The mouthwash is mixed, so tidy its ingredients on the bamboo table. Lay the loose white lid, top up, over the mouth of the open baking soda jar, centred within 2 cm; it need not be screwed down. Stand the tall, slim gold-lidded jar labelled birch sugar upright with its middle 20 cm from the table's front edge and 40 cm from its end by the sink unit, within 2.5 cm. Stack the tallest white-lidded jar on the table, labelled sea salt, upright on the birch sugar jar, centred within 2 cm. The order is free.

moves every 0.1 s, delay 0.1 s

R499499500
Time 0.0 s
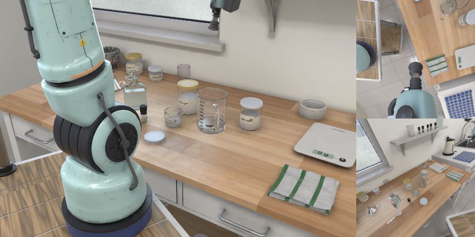C528 R517544440485596523564491577040e455472371

R499500501
R500504505500501499500
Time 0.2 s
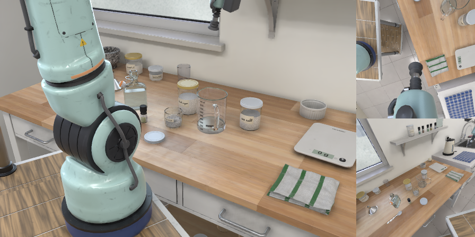C528 R517544440485596523564491577040e455472371

R502511512500501498500
R504518520501502497500
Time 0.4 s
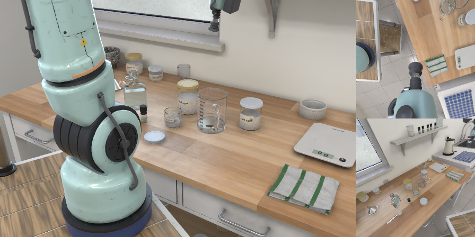C528 R518546443487596523564490576040e456471373

R505525528502503495500
R504532535502503494500
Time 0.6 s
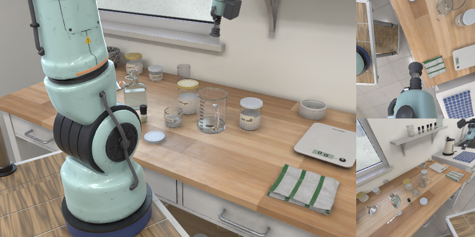C528 R519552449490596525565487575040e459471377

R501538540503503493500
R497543545504503492500
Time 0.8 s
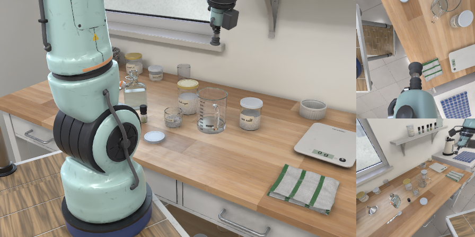C528 R520560457496596527566483573040e464471384

R492547548506502492500
R486549549508502493500e517506544
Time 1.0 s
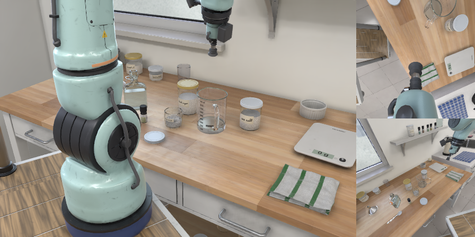C528 R518571468502595530566476571040e469472392

R478550547509501493500e511509549
R471550545511499494500
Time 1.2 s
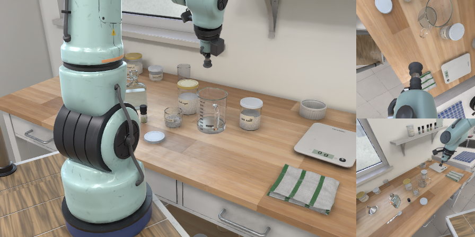C528 R514582479506593536566469569040e471474403

R466548540512498496500
R461545535512498498500
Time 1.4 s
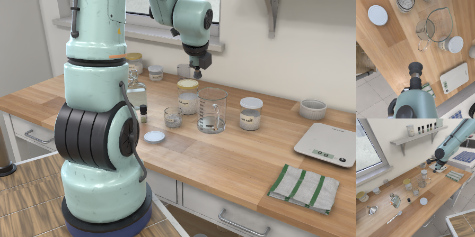C528 R507593488509590544564461567040e472477414

R457541529512497499500e493518547
R457537523512496501500e490519542
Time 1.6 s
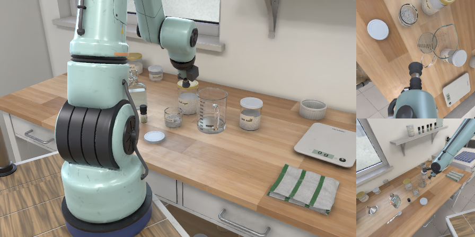C528 R498602495508585551562455564040e471481425

R457532517511496503500e489519537
R461526511509496503500e489518532
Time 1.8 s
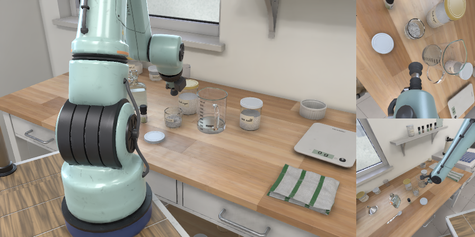C528 R489610499505581558561451563040e468485433

R467520506508496503500e489515525
R474515503506497503500e490513520
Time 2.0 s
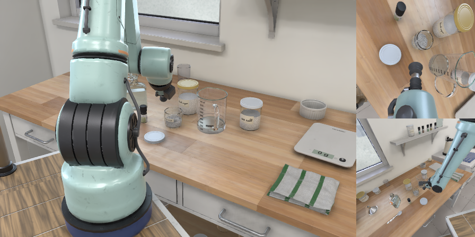C528 R482614501501578563560449562040e466489439

R481510501504498503500e493509513
R489505500
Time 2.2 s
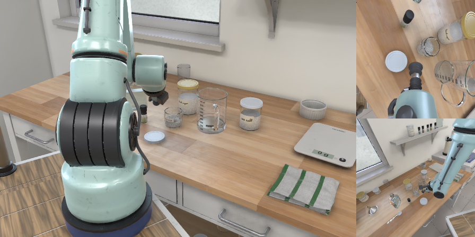C528 R477617501499576565560449561040e464491442

hold
R499499499501500500500
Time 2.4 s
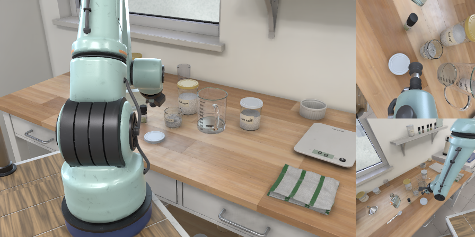C528 R476618501498575566561449561040e463491443

hold
hold
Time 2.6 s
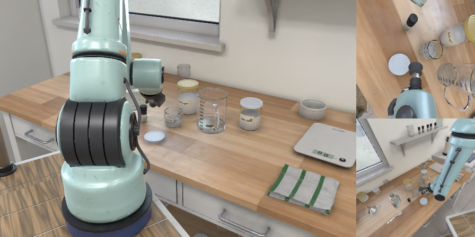C528 R476618501498575566561448560040e464491443

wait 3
R499498498
hold
hold
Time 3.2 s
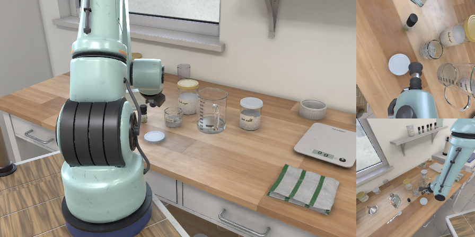C528 R476617501498575566561448560040e464491442

R500500500499500500460
R500505500495500500500
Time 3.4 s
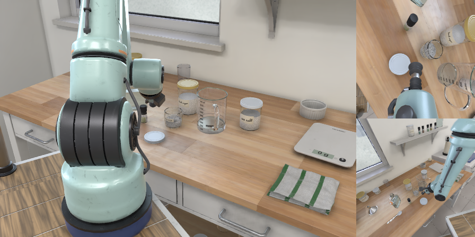C528 R476617501498575566561448561040e464491442

R499511499491500500500
R499517499486500499500
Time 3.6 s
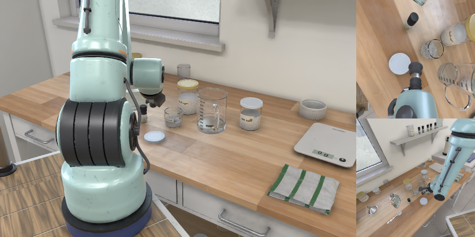C528 R476619501498578562561451563000e463492444

R499521499482500499500
R499523500481500499500
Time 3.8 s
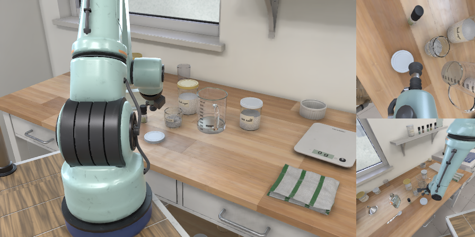C528 R476624501499585553560459568000e462494446

R499524500481500499500
R499523499481500500500
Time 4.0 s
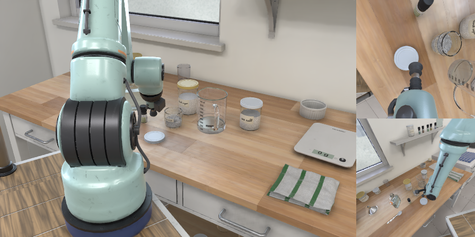C528 R476629501499592540560469574000e461498451

R500523499480500500500
R500524499480500499500
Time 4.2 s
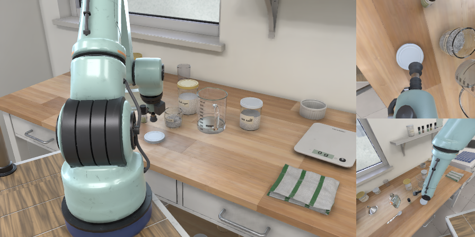C528 R476634501499597526560480577000e460502455

R499524499482500499500
R499521499487500500500
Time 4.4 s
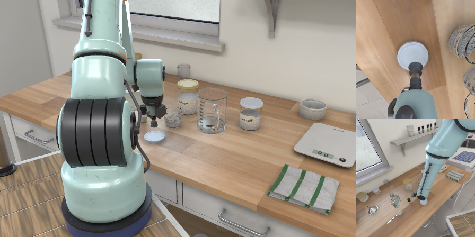C528 R476640501500599511560491580000e460507460

R500519499492500500500e504518515
R500515499496500500500e503514511
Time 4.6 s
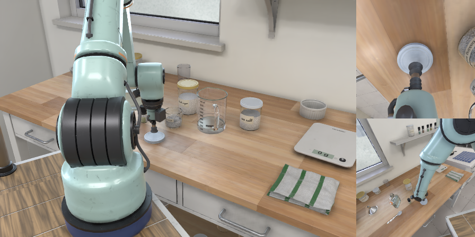C528 R476645501500600502560498580000e460511463

R499511499e501509507
R499505499e500505503
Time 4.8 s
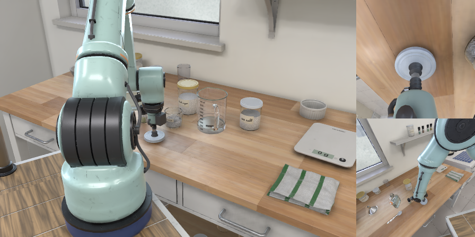C528 R476648501500600500560500580000e461513465

R499504499e500503502
Re500503502
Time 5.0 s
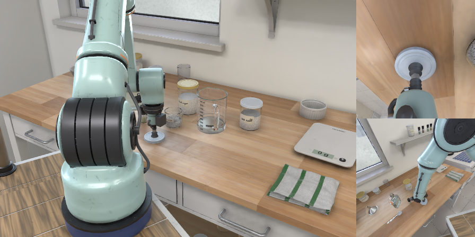C528 R476648501500600500560500580000e461513465

hold
R499503499
R499497499
R500489500
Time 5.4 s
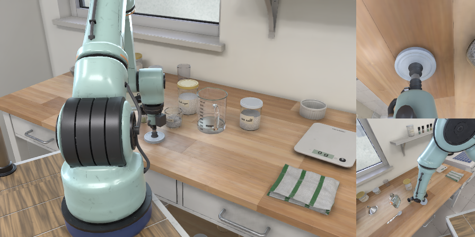C528 R476648501500600500560500580000e461513464

R504474506500501500500
R507463511500502500500
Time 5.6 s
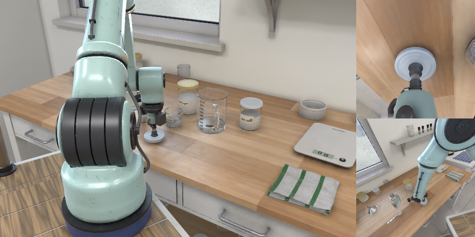C528 R476645501500600500560500580000e461510462

R510458516500502500500
R511459518500503500500e510481483
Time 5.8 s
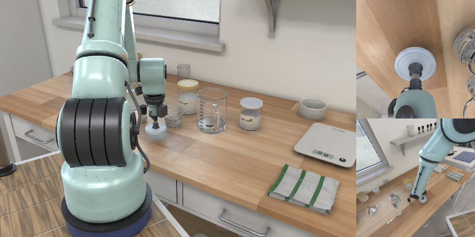C528 R478636505500600500561500579000e463505458

R509469514e508487488
R506481509e504493493
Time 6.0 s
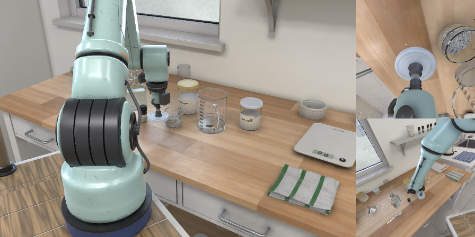C528 R481628508500600500563500578000e465502455

R503491504e502497497
Re501499499
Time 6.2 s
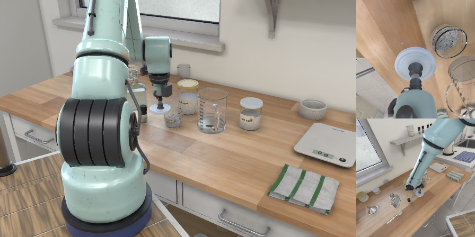C528 R482625510500600500563500578000e465501454

R500499500
hold
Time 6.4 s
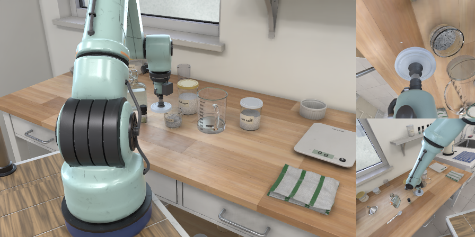C528 R482624510500600500563500578000e465501454

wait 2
R503500506500501499500
R508502514500502499500
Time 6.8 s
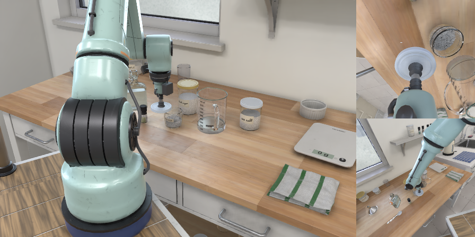C528 R483624511500600500564500577000e465502455

R516507525500504500500
R521512531500505500500
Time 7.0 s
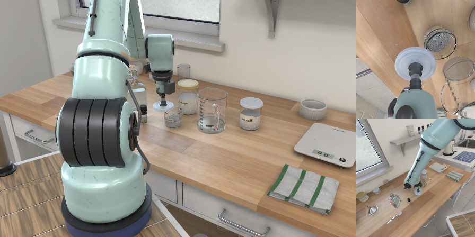C528 R486626517500600500566500575000e467505458

R517515527
R510515517501502500500
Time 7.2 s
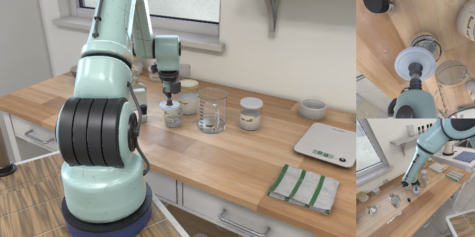C528 R490629523500600499568500574000e469511463

R505513507
R501511502
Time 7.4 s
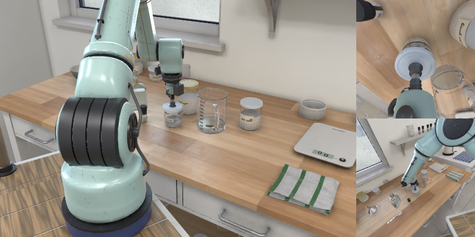C528 R492633525500600500569500573000e470514465

R500509500
R499508499500500500530
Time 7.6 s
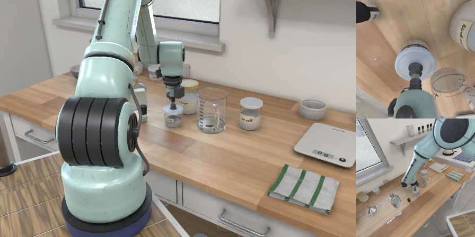C528 R492635525500600500569500573000e470515466

hold
hold
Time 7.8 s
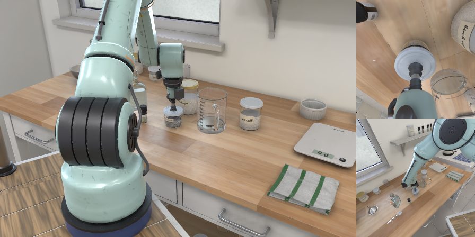C528 R492635525500600500569500573040e470516466

hold
hold
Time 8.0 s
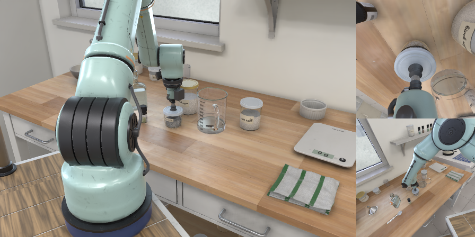C528 R492636525500600500569500573040e470516466

hold
hold
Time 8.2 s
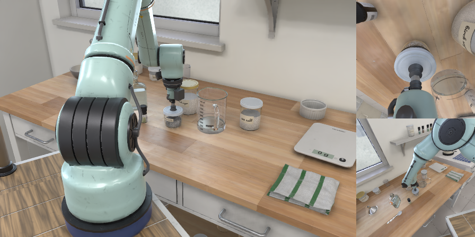C528 R492636525500600500569500573040e470516466

R500493499
R500485501502500500500
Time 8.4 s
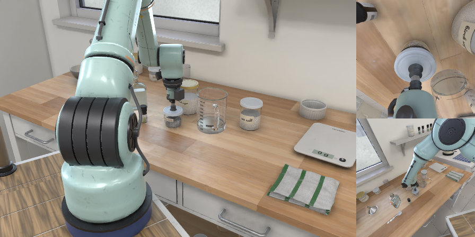C528 R492635525500600500569500573040e470515466

R503479506509500499500
R506476512515501498500
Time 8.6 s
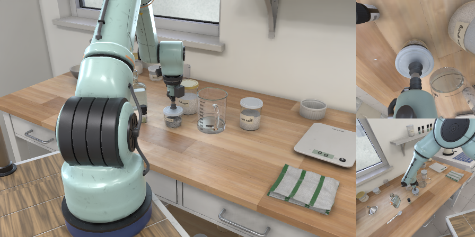C528 R492631527501600506569495573040e470512464

R508475515518501498500
R509476517519501498500
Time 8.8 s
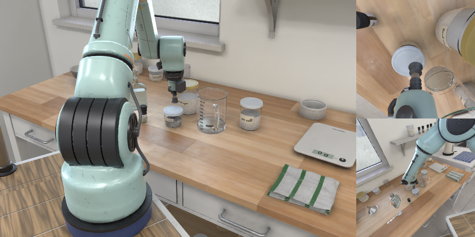C528 R494626530502598519569485571040e470508461

R509478517519501498500
R509479517519501497500
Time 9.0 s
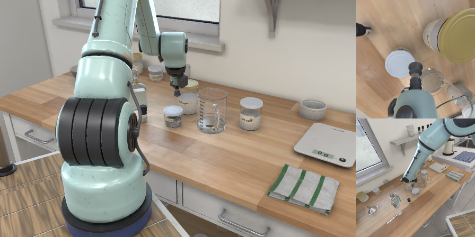C528 R496621534504594533569474567040e470506458

R509478517520502497500
R508478518520502498500
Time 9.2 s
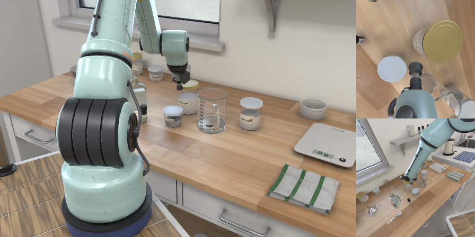C528 R498616538506588546569463562040e470504457

R509479518520501498500
R510480518520501498500
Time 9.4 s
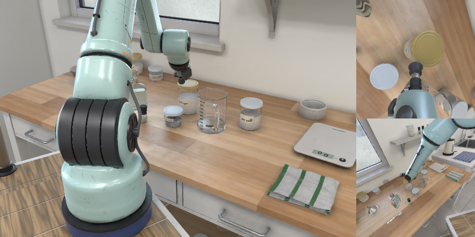C528 R500612542508580559569453555040e471503455

R510480518519501498500
R509480517519501497500e504501500
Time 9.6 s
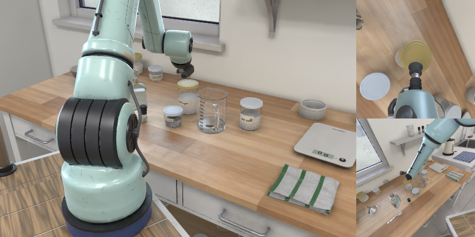C528 R503608547510571570569445547040e474502455

R507483514516501498500e502502502
R504488510512501499500
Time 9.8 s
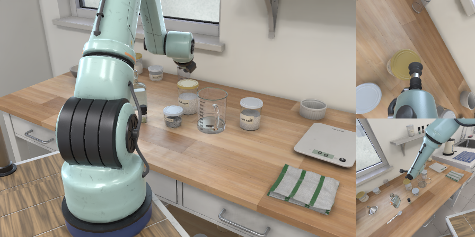C528 R504604550511562578568438539040e474503455

R502493505
R501497501502500499500
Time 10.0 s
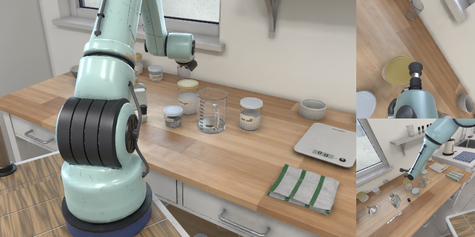C528 R505603552512558581568436535040e475503455

hold
hold
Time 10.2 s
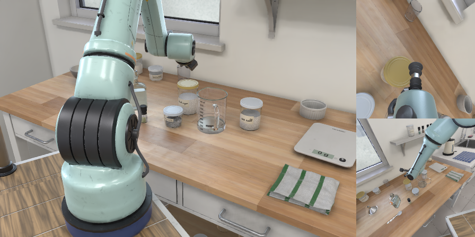C528 R505603552512557581568435535040e475503455

R499501499496500501460
R499503499492500502500
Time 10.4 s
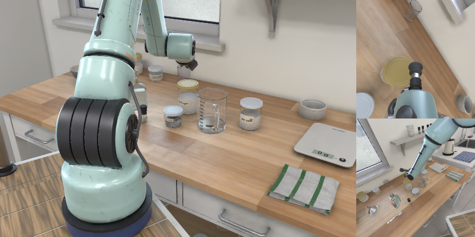C528 R505603552512559580568437536040e475503455

R499506499487500502500
R499508499484500502500
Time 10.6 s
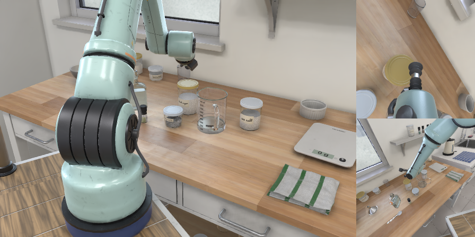C528 R505605552511566574569441542000e474503456

R499509499482500502500
R499508499482500503500
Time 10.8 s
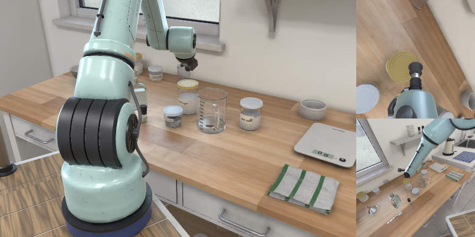C528 R505607552510576565570449549000e474505457

R499508499482500503500
R500509499482500502500
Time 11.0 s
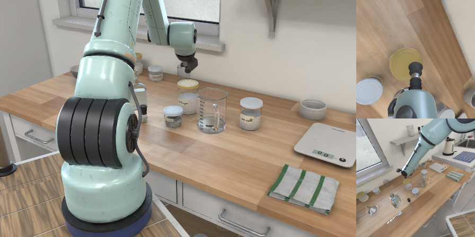C528 R505609552508584554571458556000e474507459

R499509500482500502500
R499509499482500503500
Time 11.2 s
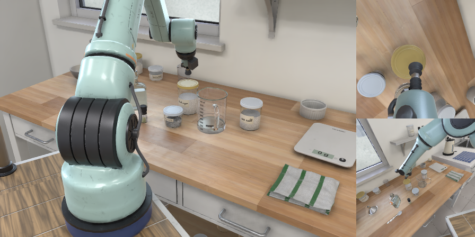C528 R505611552507591542572467561000e475510461

R499508499482500503500
R500508499482500503500
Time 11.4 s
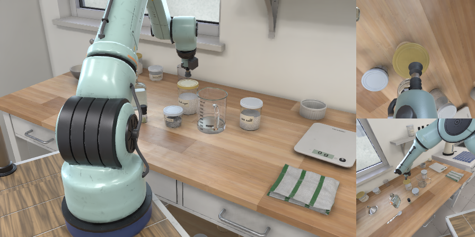C528 R505613552504596529573477565000e476514464

R500509499482500503500
R500509498483500502500
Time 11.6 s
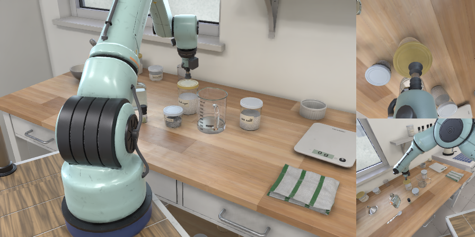C528 R505616552502599515573488567000e478519468

R499510498486500502500
R499511499490500502500
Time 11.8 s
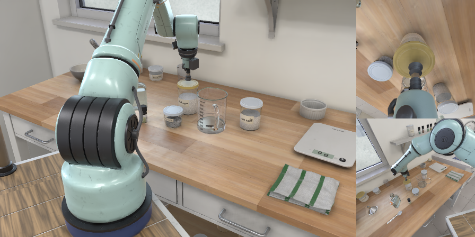C528 R505618552501600504573497568000e479525471

R499511499495500501500
R500509498
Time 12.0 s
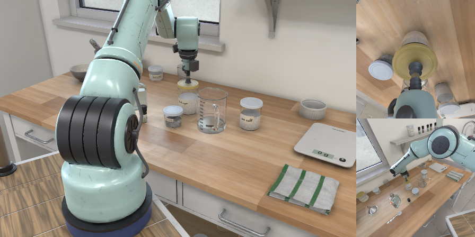C528 R505620552500600500573500568000e479528472

R500506498
hold
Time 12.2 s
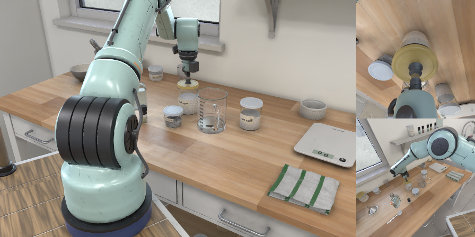C528 R505621552500600500573500568000e479528472

hold
R499501499
R499495499
R500486499
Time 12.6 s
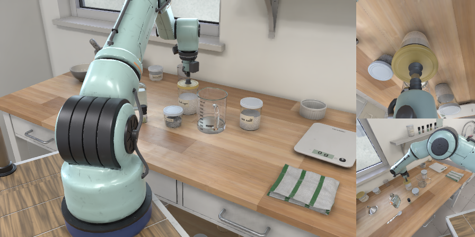C528 R505621552500600500573501568000e479528472

R500476499
R501468499e503484491
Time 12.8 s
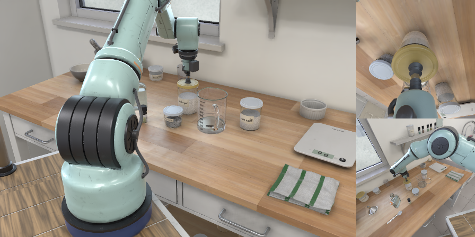C528 R505617552500600500573500568000e479526471

R501465498
R502471498
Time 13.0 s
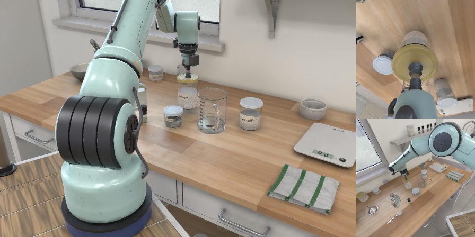C528 R506611552500600500573500568000e480522469

R500482499
R500491499
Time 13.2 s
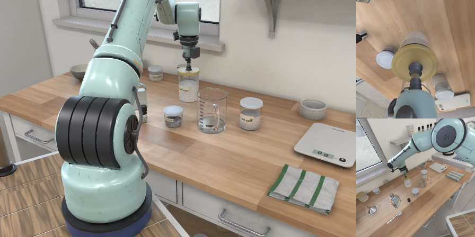C528 R506605551500600500573500568000e480521468

hold
hold
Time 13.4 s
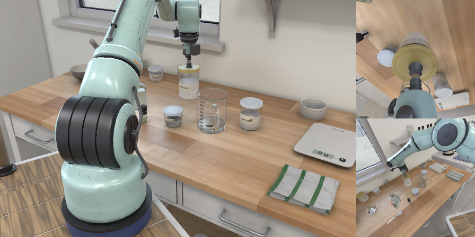C528 R506604551500600500573500568000e480520468

R499492499
R500484499500501500500
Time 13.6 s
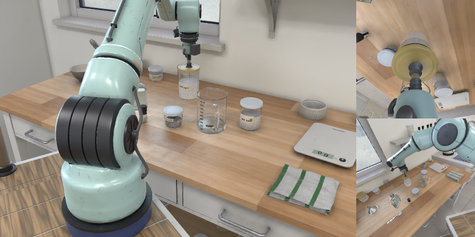C528 R506604551500600500573500568000e480520468

R502471498500503500500
R504461495500505500500
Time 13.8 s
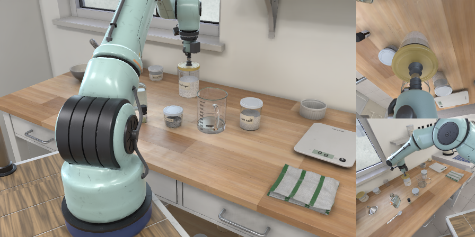C528 R506600551500600500574501567000e480518466

R510452490500505500500
R517450485500506500500
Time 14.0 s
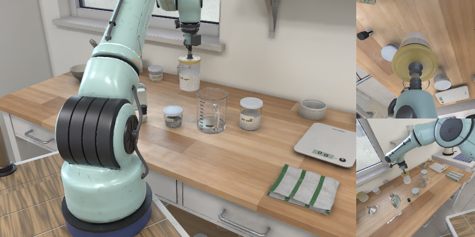C528 R507591550500600500577500564000e480514463

R525455478500506499500
R531464472500506499500
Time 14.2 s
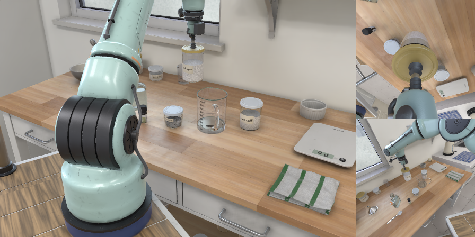C528 R512581546500600500579500561000e481509459

R535476466500506500500
R537485460500506500500
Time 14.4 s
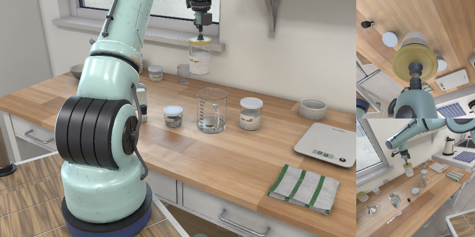C528 R519574540500600500582500557000e484504454

R535493456500506500500
R531496454500506500500
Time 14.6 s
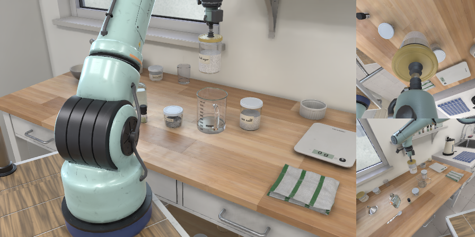C528 R528572531500600500585500553000e486499448

R527498451499507500500
R522498448499507500500
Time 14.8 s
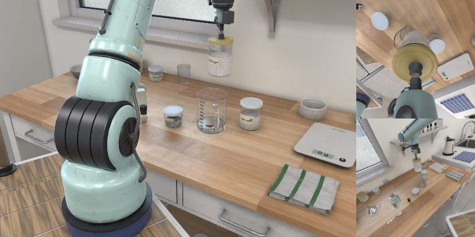C528 R534572521500600500587500549000e487494442

R516502447500506500500
R512507447500506500500e501481470
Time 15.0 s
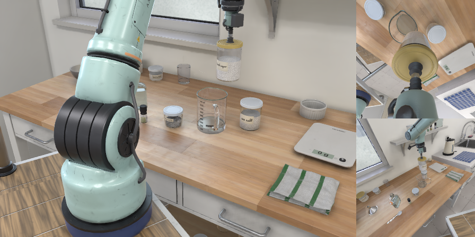C528 R539572509500600500590500544000e487490436

R508518451500506500500
R505529456500505500500
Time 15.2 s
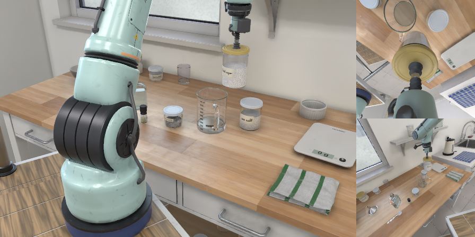C528 R541575498500600500592500540000e487487430

R502539464499504500500
R501545472499503500500
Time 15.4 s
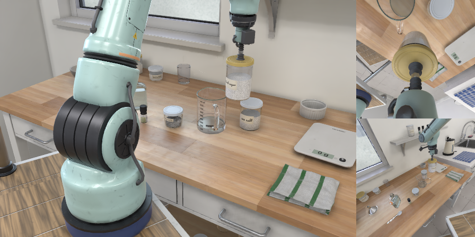C528 R542583489500600500593500537000e488486429

R501549481500502500500
R500551487
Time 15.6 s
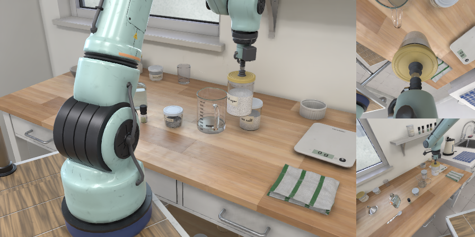C528 R543594483500600500594500535000e490488432

R500549491
R499543495
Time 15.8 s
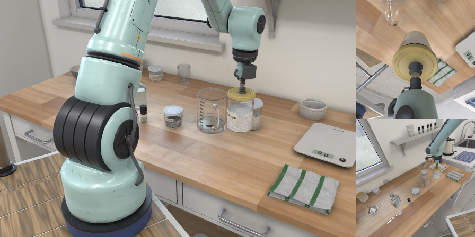C528 R543606481500600500594500535000e493492437

R499533498
R499522499
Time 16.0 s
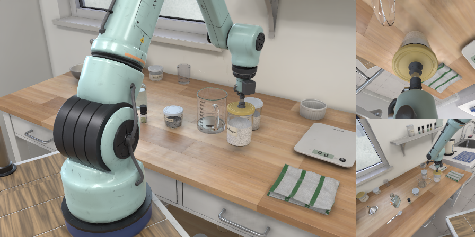C528 R543615480500600500594500535000e496496441

R499513499
R499509499500500500530
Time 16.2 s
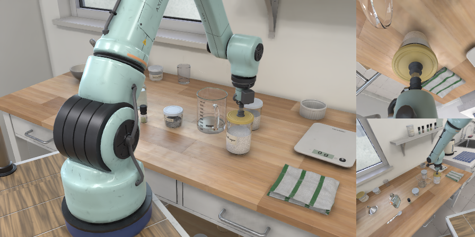C528 R543620480500600500594500535000e497498442

hold
hold
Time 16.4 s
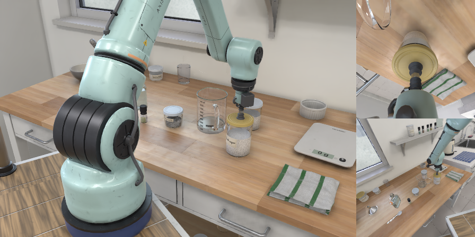C528 R543620480500600500594500535000e497498443

hold
hold
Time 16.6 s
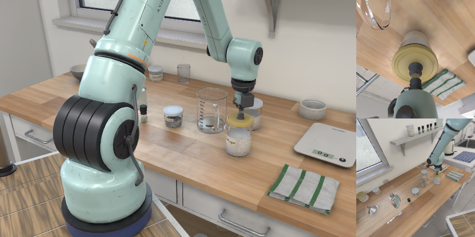C528 R543621480500600500594500535040e497499443

hold
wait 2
R500492500
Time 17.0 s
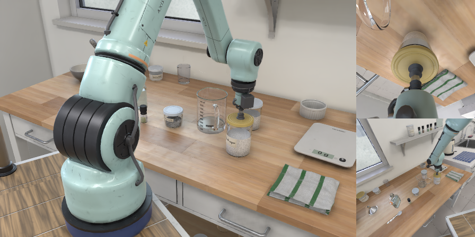C528 R543621480500600500594500535040e497499443

R500485502502500499500
R503480509507500496500
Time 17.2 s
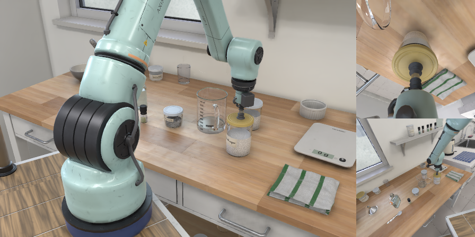C528 R543618481500600501594499535040e496497442

R506479517512499493500
R509482523515499491500
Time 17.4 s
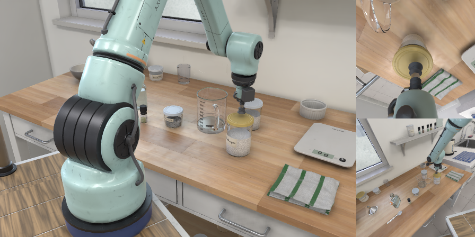C528 R545614484505599510593492535040e494495439

R510486526517499490500
R510490527517499490500
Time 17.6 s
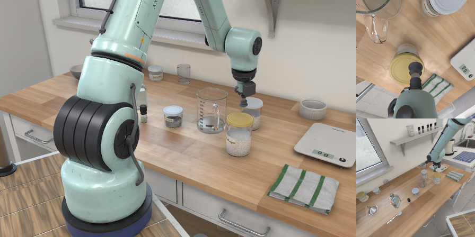C528 R547611490512597522592480534040e493494438

R511492527517500490500
R511494528517500490500
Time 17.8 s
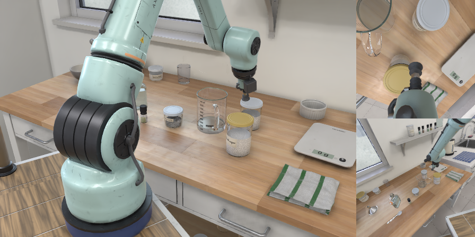C528 R550610496519592534590470531040e494494438

R511495528517499490500
R511495528517499490500
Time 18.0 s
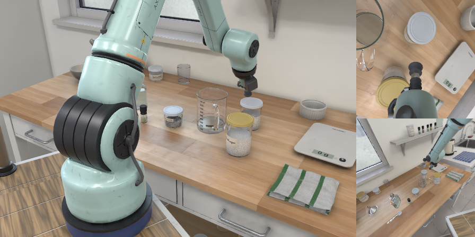C528 R552609503526585545587459527040e495495439

R511495528518499490500
R510497528518499490500e513512507
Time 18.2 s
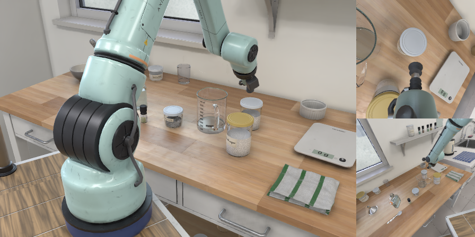C528 R555608509532576556584450521040e499497439

R511497527517499490500e512514510
R508498523514499492500e511513509
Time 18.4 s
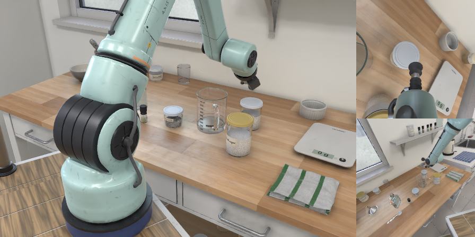C528 R557608515536566565580441515040e501500442

R506498516510500494500e509511507
R502499508505500497500
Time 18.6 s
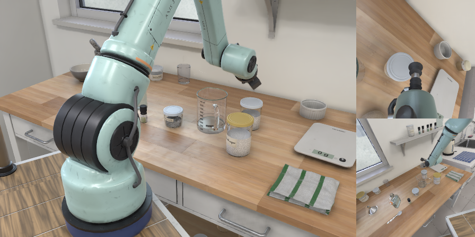C528 R559608519539559570577437510040e503502443

R500499502502500499500
hold
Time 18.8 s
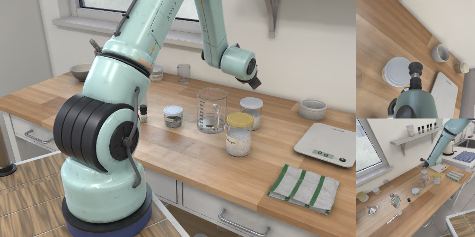C528 R559608520540558571576436509040e504503444

hold
R499501499497500502460
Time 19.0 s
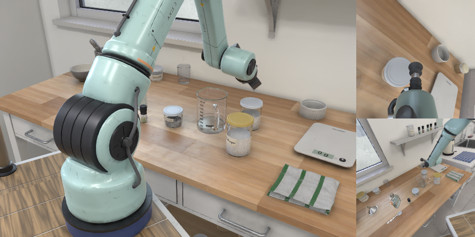C528 R559608520540558571576436509040e504503444

R499503499493500504500
R499506499489500506500
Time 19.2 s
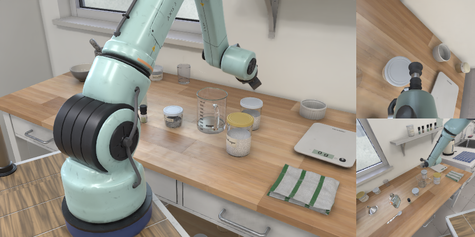C528 R559609520538562568578439512040e503503444

R498508500485500508500
R499508499484500509500
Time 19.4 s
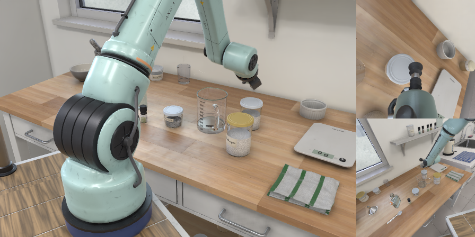C528 R559611520534572561582445519000e501503446

R498508499484500509500
R499509499484500508500
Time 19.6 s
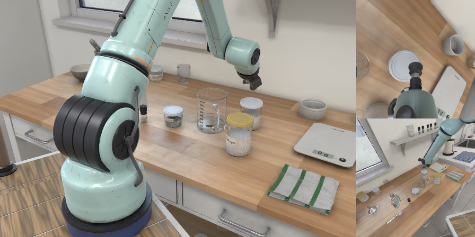C528 R559613520529581552585454525000e500505448

R499509500484500508500
R499508499484500509500
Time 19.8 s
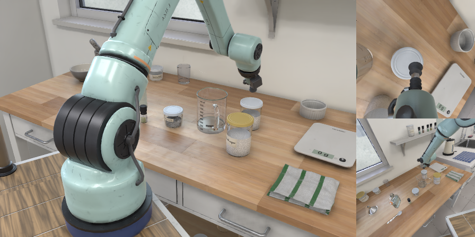C528 R559615520523588542588462530000e499507451

R499508498484500509500
R499508499484500509500
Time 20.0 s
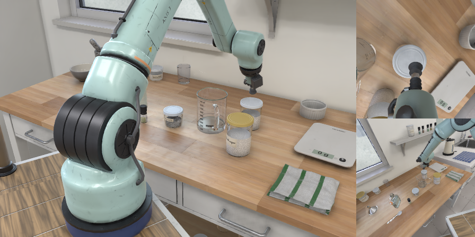C528 R559617520517594531590472534000e500510454

R499509500484500509500
R499509499484500509500
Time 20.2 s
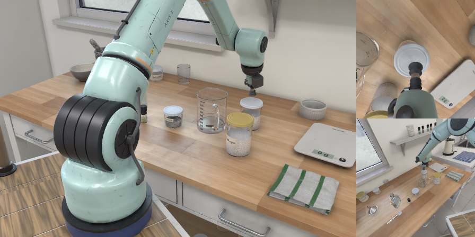C528 R559619520510598519591483537000e502515456

R499509499485500508500
R499510499489500506500e512521508
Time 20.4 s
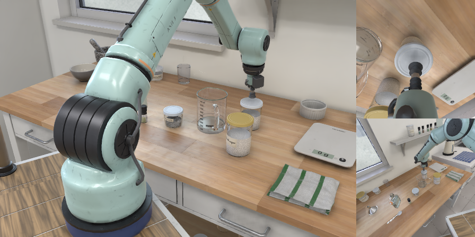C528 R559622520504600507592493538000e504520459

R500511499492500504500
R500510498496500502500
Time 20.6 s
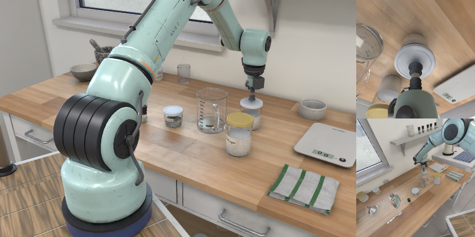C528 R559624520501600501592499538000e506524460

R499509499499500501500
R499506499
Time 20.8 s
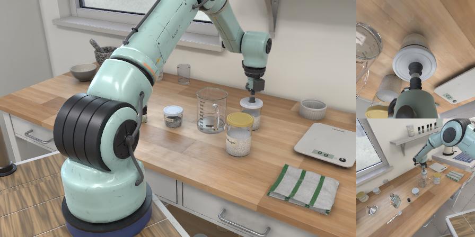C528 R559625520500600500592500538000e507525461

hold
hold
R499501499
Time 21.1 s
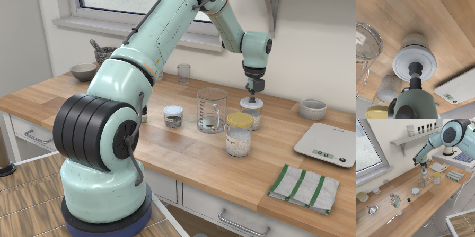C528 R559626520500600500592500538000e507525461

R499495499
R499484499
R499471499
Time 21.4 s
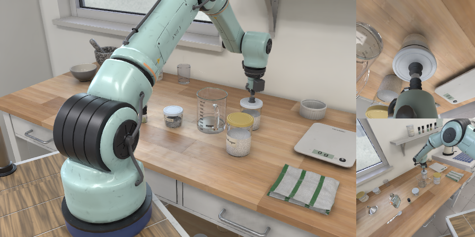C528 R559625520500600500592500538000e506524460

R498458497
R497450493
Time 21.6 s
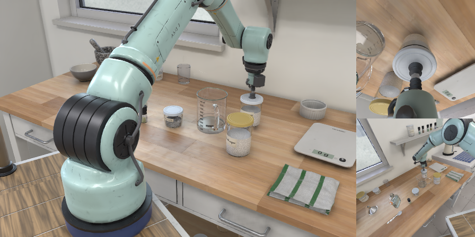C528 R559618520500600500592500538000e505519458

R495448488
R492451483
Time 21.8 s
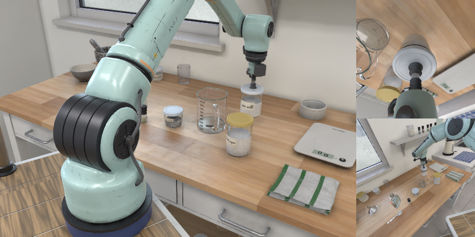C528 R558607518500600500592500538000e502512454

R490460478
R489469475
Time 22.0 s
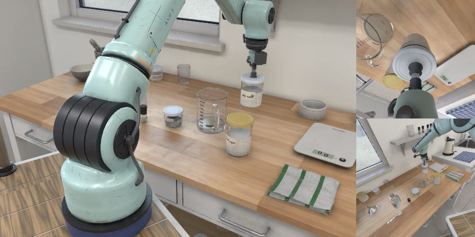C528 R556597514500600500592500538000e499505449

R491481479
R494490485
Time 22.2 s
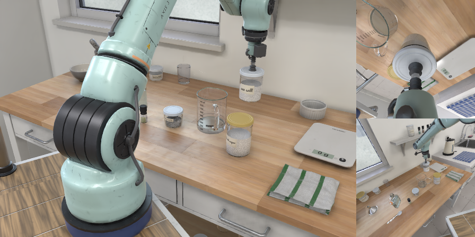C528 R554591509500600500592500538000e497500445

R497495492
hold
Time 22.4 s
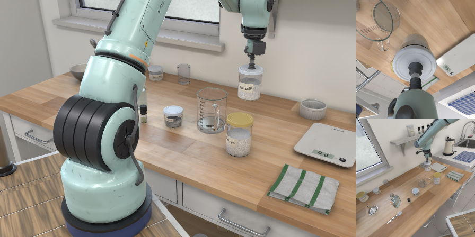C528 R553590506500600500592500538000e496499444

hold
hold
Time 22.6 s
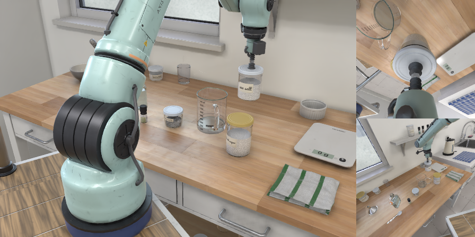C528 R553590506500600500592500538000e496499444

R498497495
R495496489
R491495479500501500500
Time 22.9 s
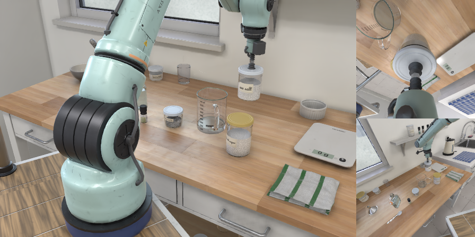C528 R553590504500600500592500538000e495497442

R488497470500502500500
R485497461500502500500
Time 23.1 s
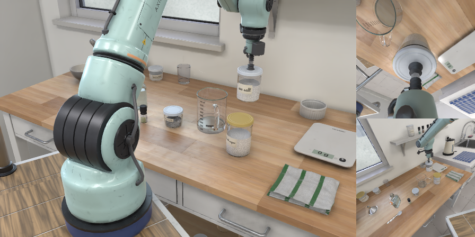C528 R551590499500600500593500537000e493494438

R483499457499502500500
R484503463
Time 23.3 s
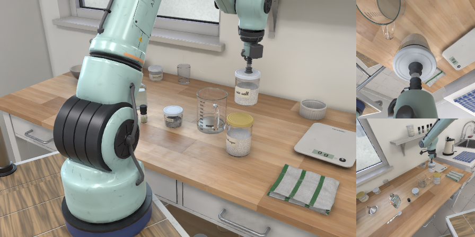C528 R547590490500600500593500536000e490489433

R488507472500501500500
R493509484
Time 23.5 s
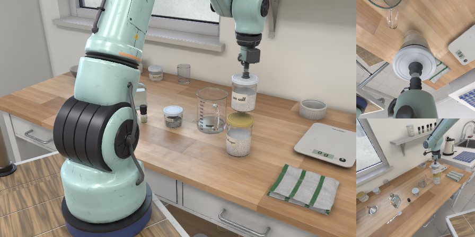C528 R544591483500600500594500535000e488487430

R497509493
R499509499
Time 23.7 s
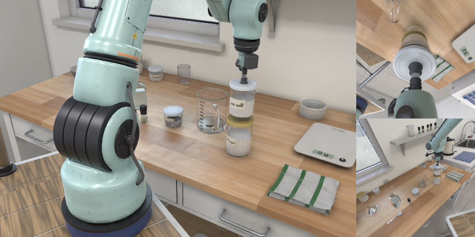C528 R543594480500600500594500535000e488487430

R499508500500500500530
hold
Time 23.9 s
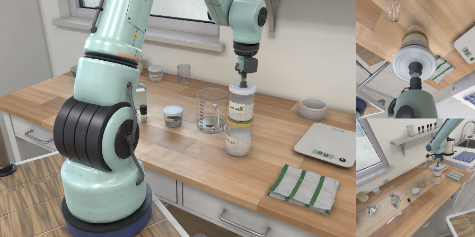C528 R543596480500600500594500535000e489488431

R499502499
hold
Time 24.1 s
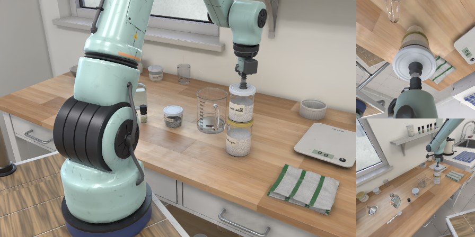C528 R543596480500600500594500535040e489488431

hold
hold
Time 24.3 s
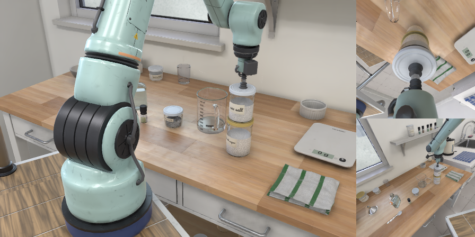C528 R543596480500600500594500535040e489488431

R499493499
R499486499502500499500
R499481498507500496500
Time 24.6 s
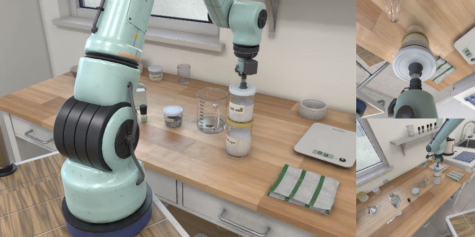C528 R543595480500600500594500535040e488486430

R498479497512500493500
R497478497515500491500
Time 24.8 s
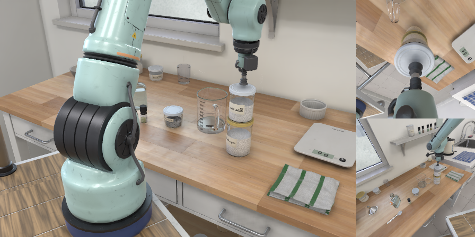C528 R543591480504600507594494534040e485483425

R497479496515500490500
R497480495515500490500
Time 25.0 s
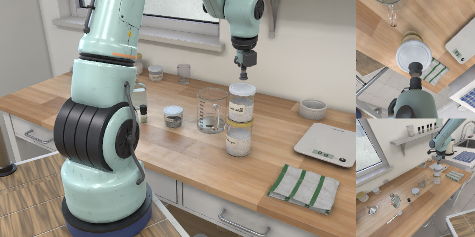C528 R543586479511598518593483533040e481480418

R496480494516500491500
R496480494516500491500
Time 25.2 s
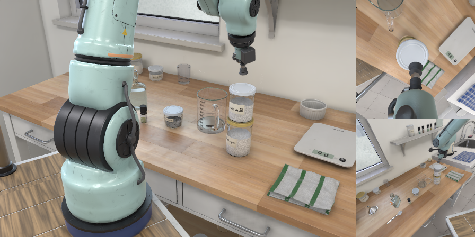C528 R542582478518594530591473531040e478477412

R496481494515500490500
R495481493515500490500
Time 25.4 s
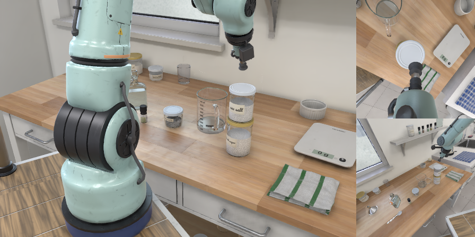C528 R541578477524588540589463527040e475475406

R495481493516500491500
R495482493515500491500
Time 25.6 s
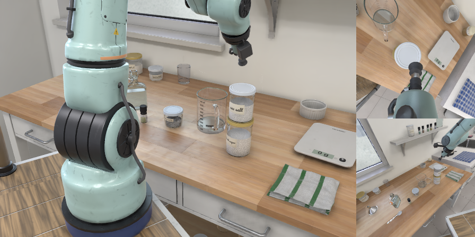C528 R540574476531581550586454522040e473473400

R496483493514500491500
R496485494512500493500
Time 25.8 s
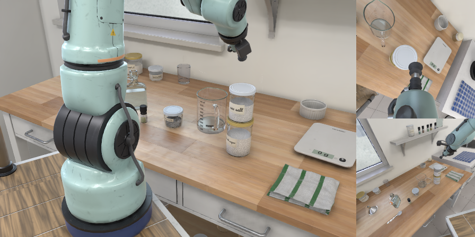C528 R540570474536572559582446516040e471472395

R496489495509500495500
R496494498505500497500
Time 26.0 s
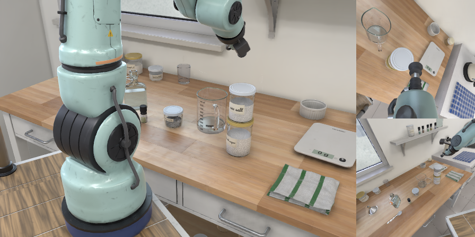C528 R539567473539566564580441512040e470472392

hold
R499499499501500500500
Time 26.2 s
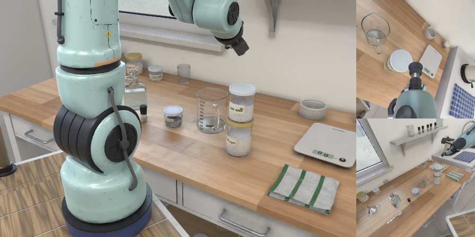C528 R539567473541563566579439510040e469472391

R499499499
hold
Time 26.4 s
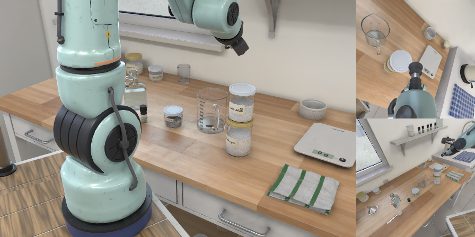C528 R539567473541563567579439509040e469472391

R499499500
hold
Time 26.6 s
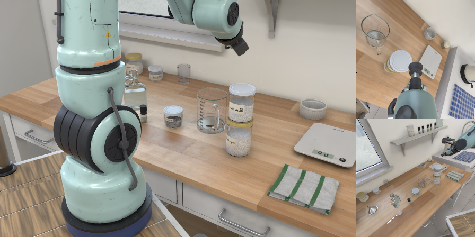C528 R539566473541563567579439509040e469472391

R499499500
hold
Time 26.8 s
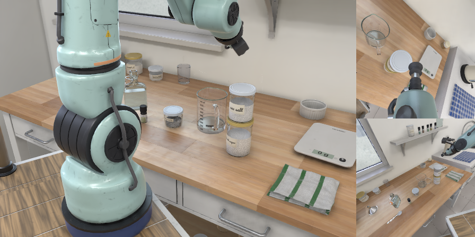C528 R539566473541563567579439509040e469472391

hold
R499499500
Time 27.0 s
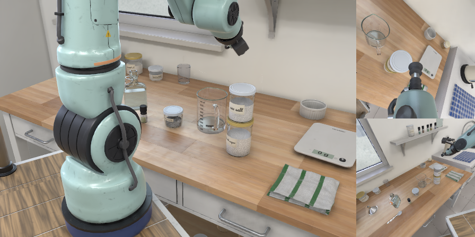C528 R539566473541563567579439509040e469472391

hold
hold
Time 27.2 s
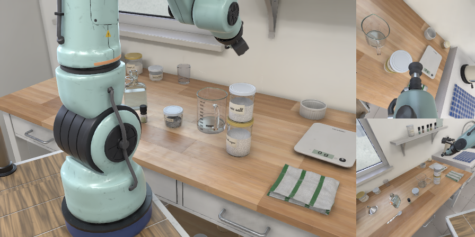C528 R539566473541563567579439509040e469472391

done
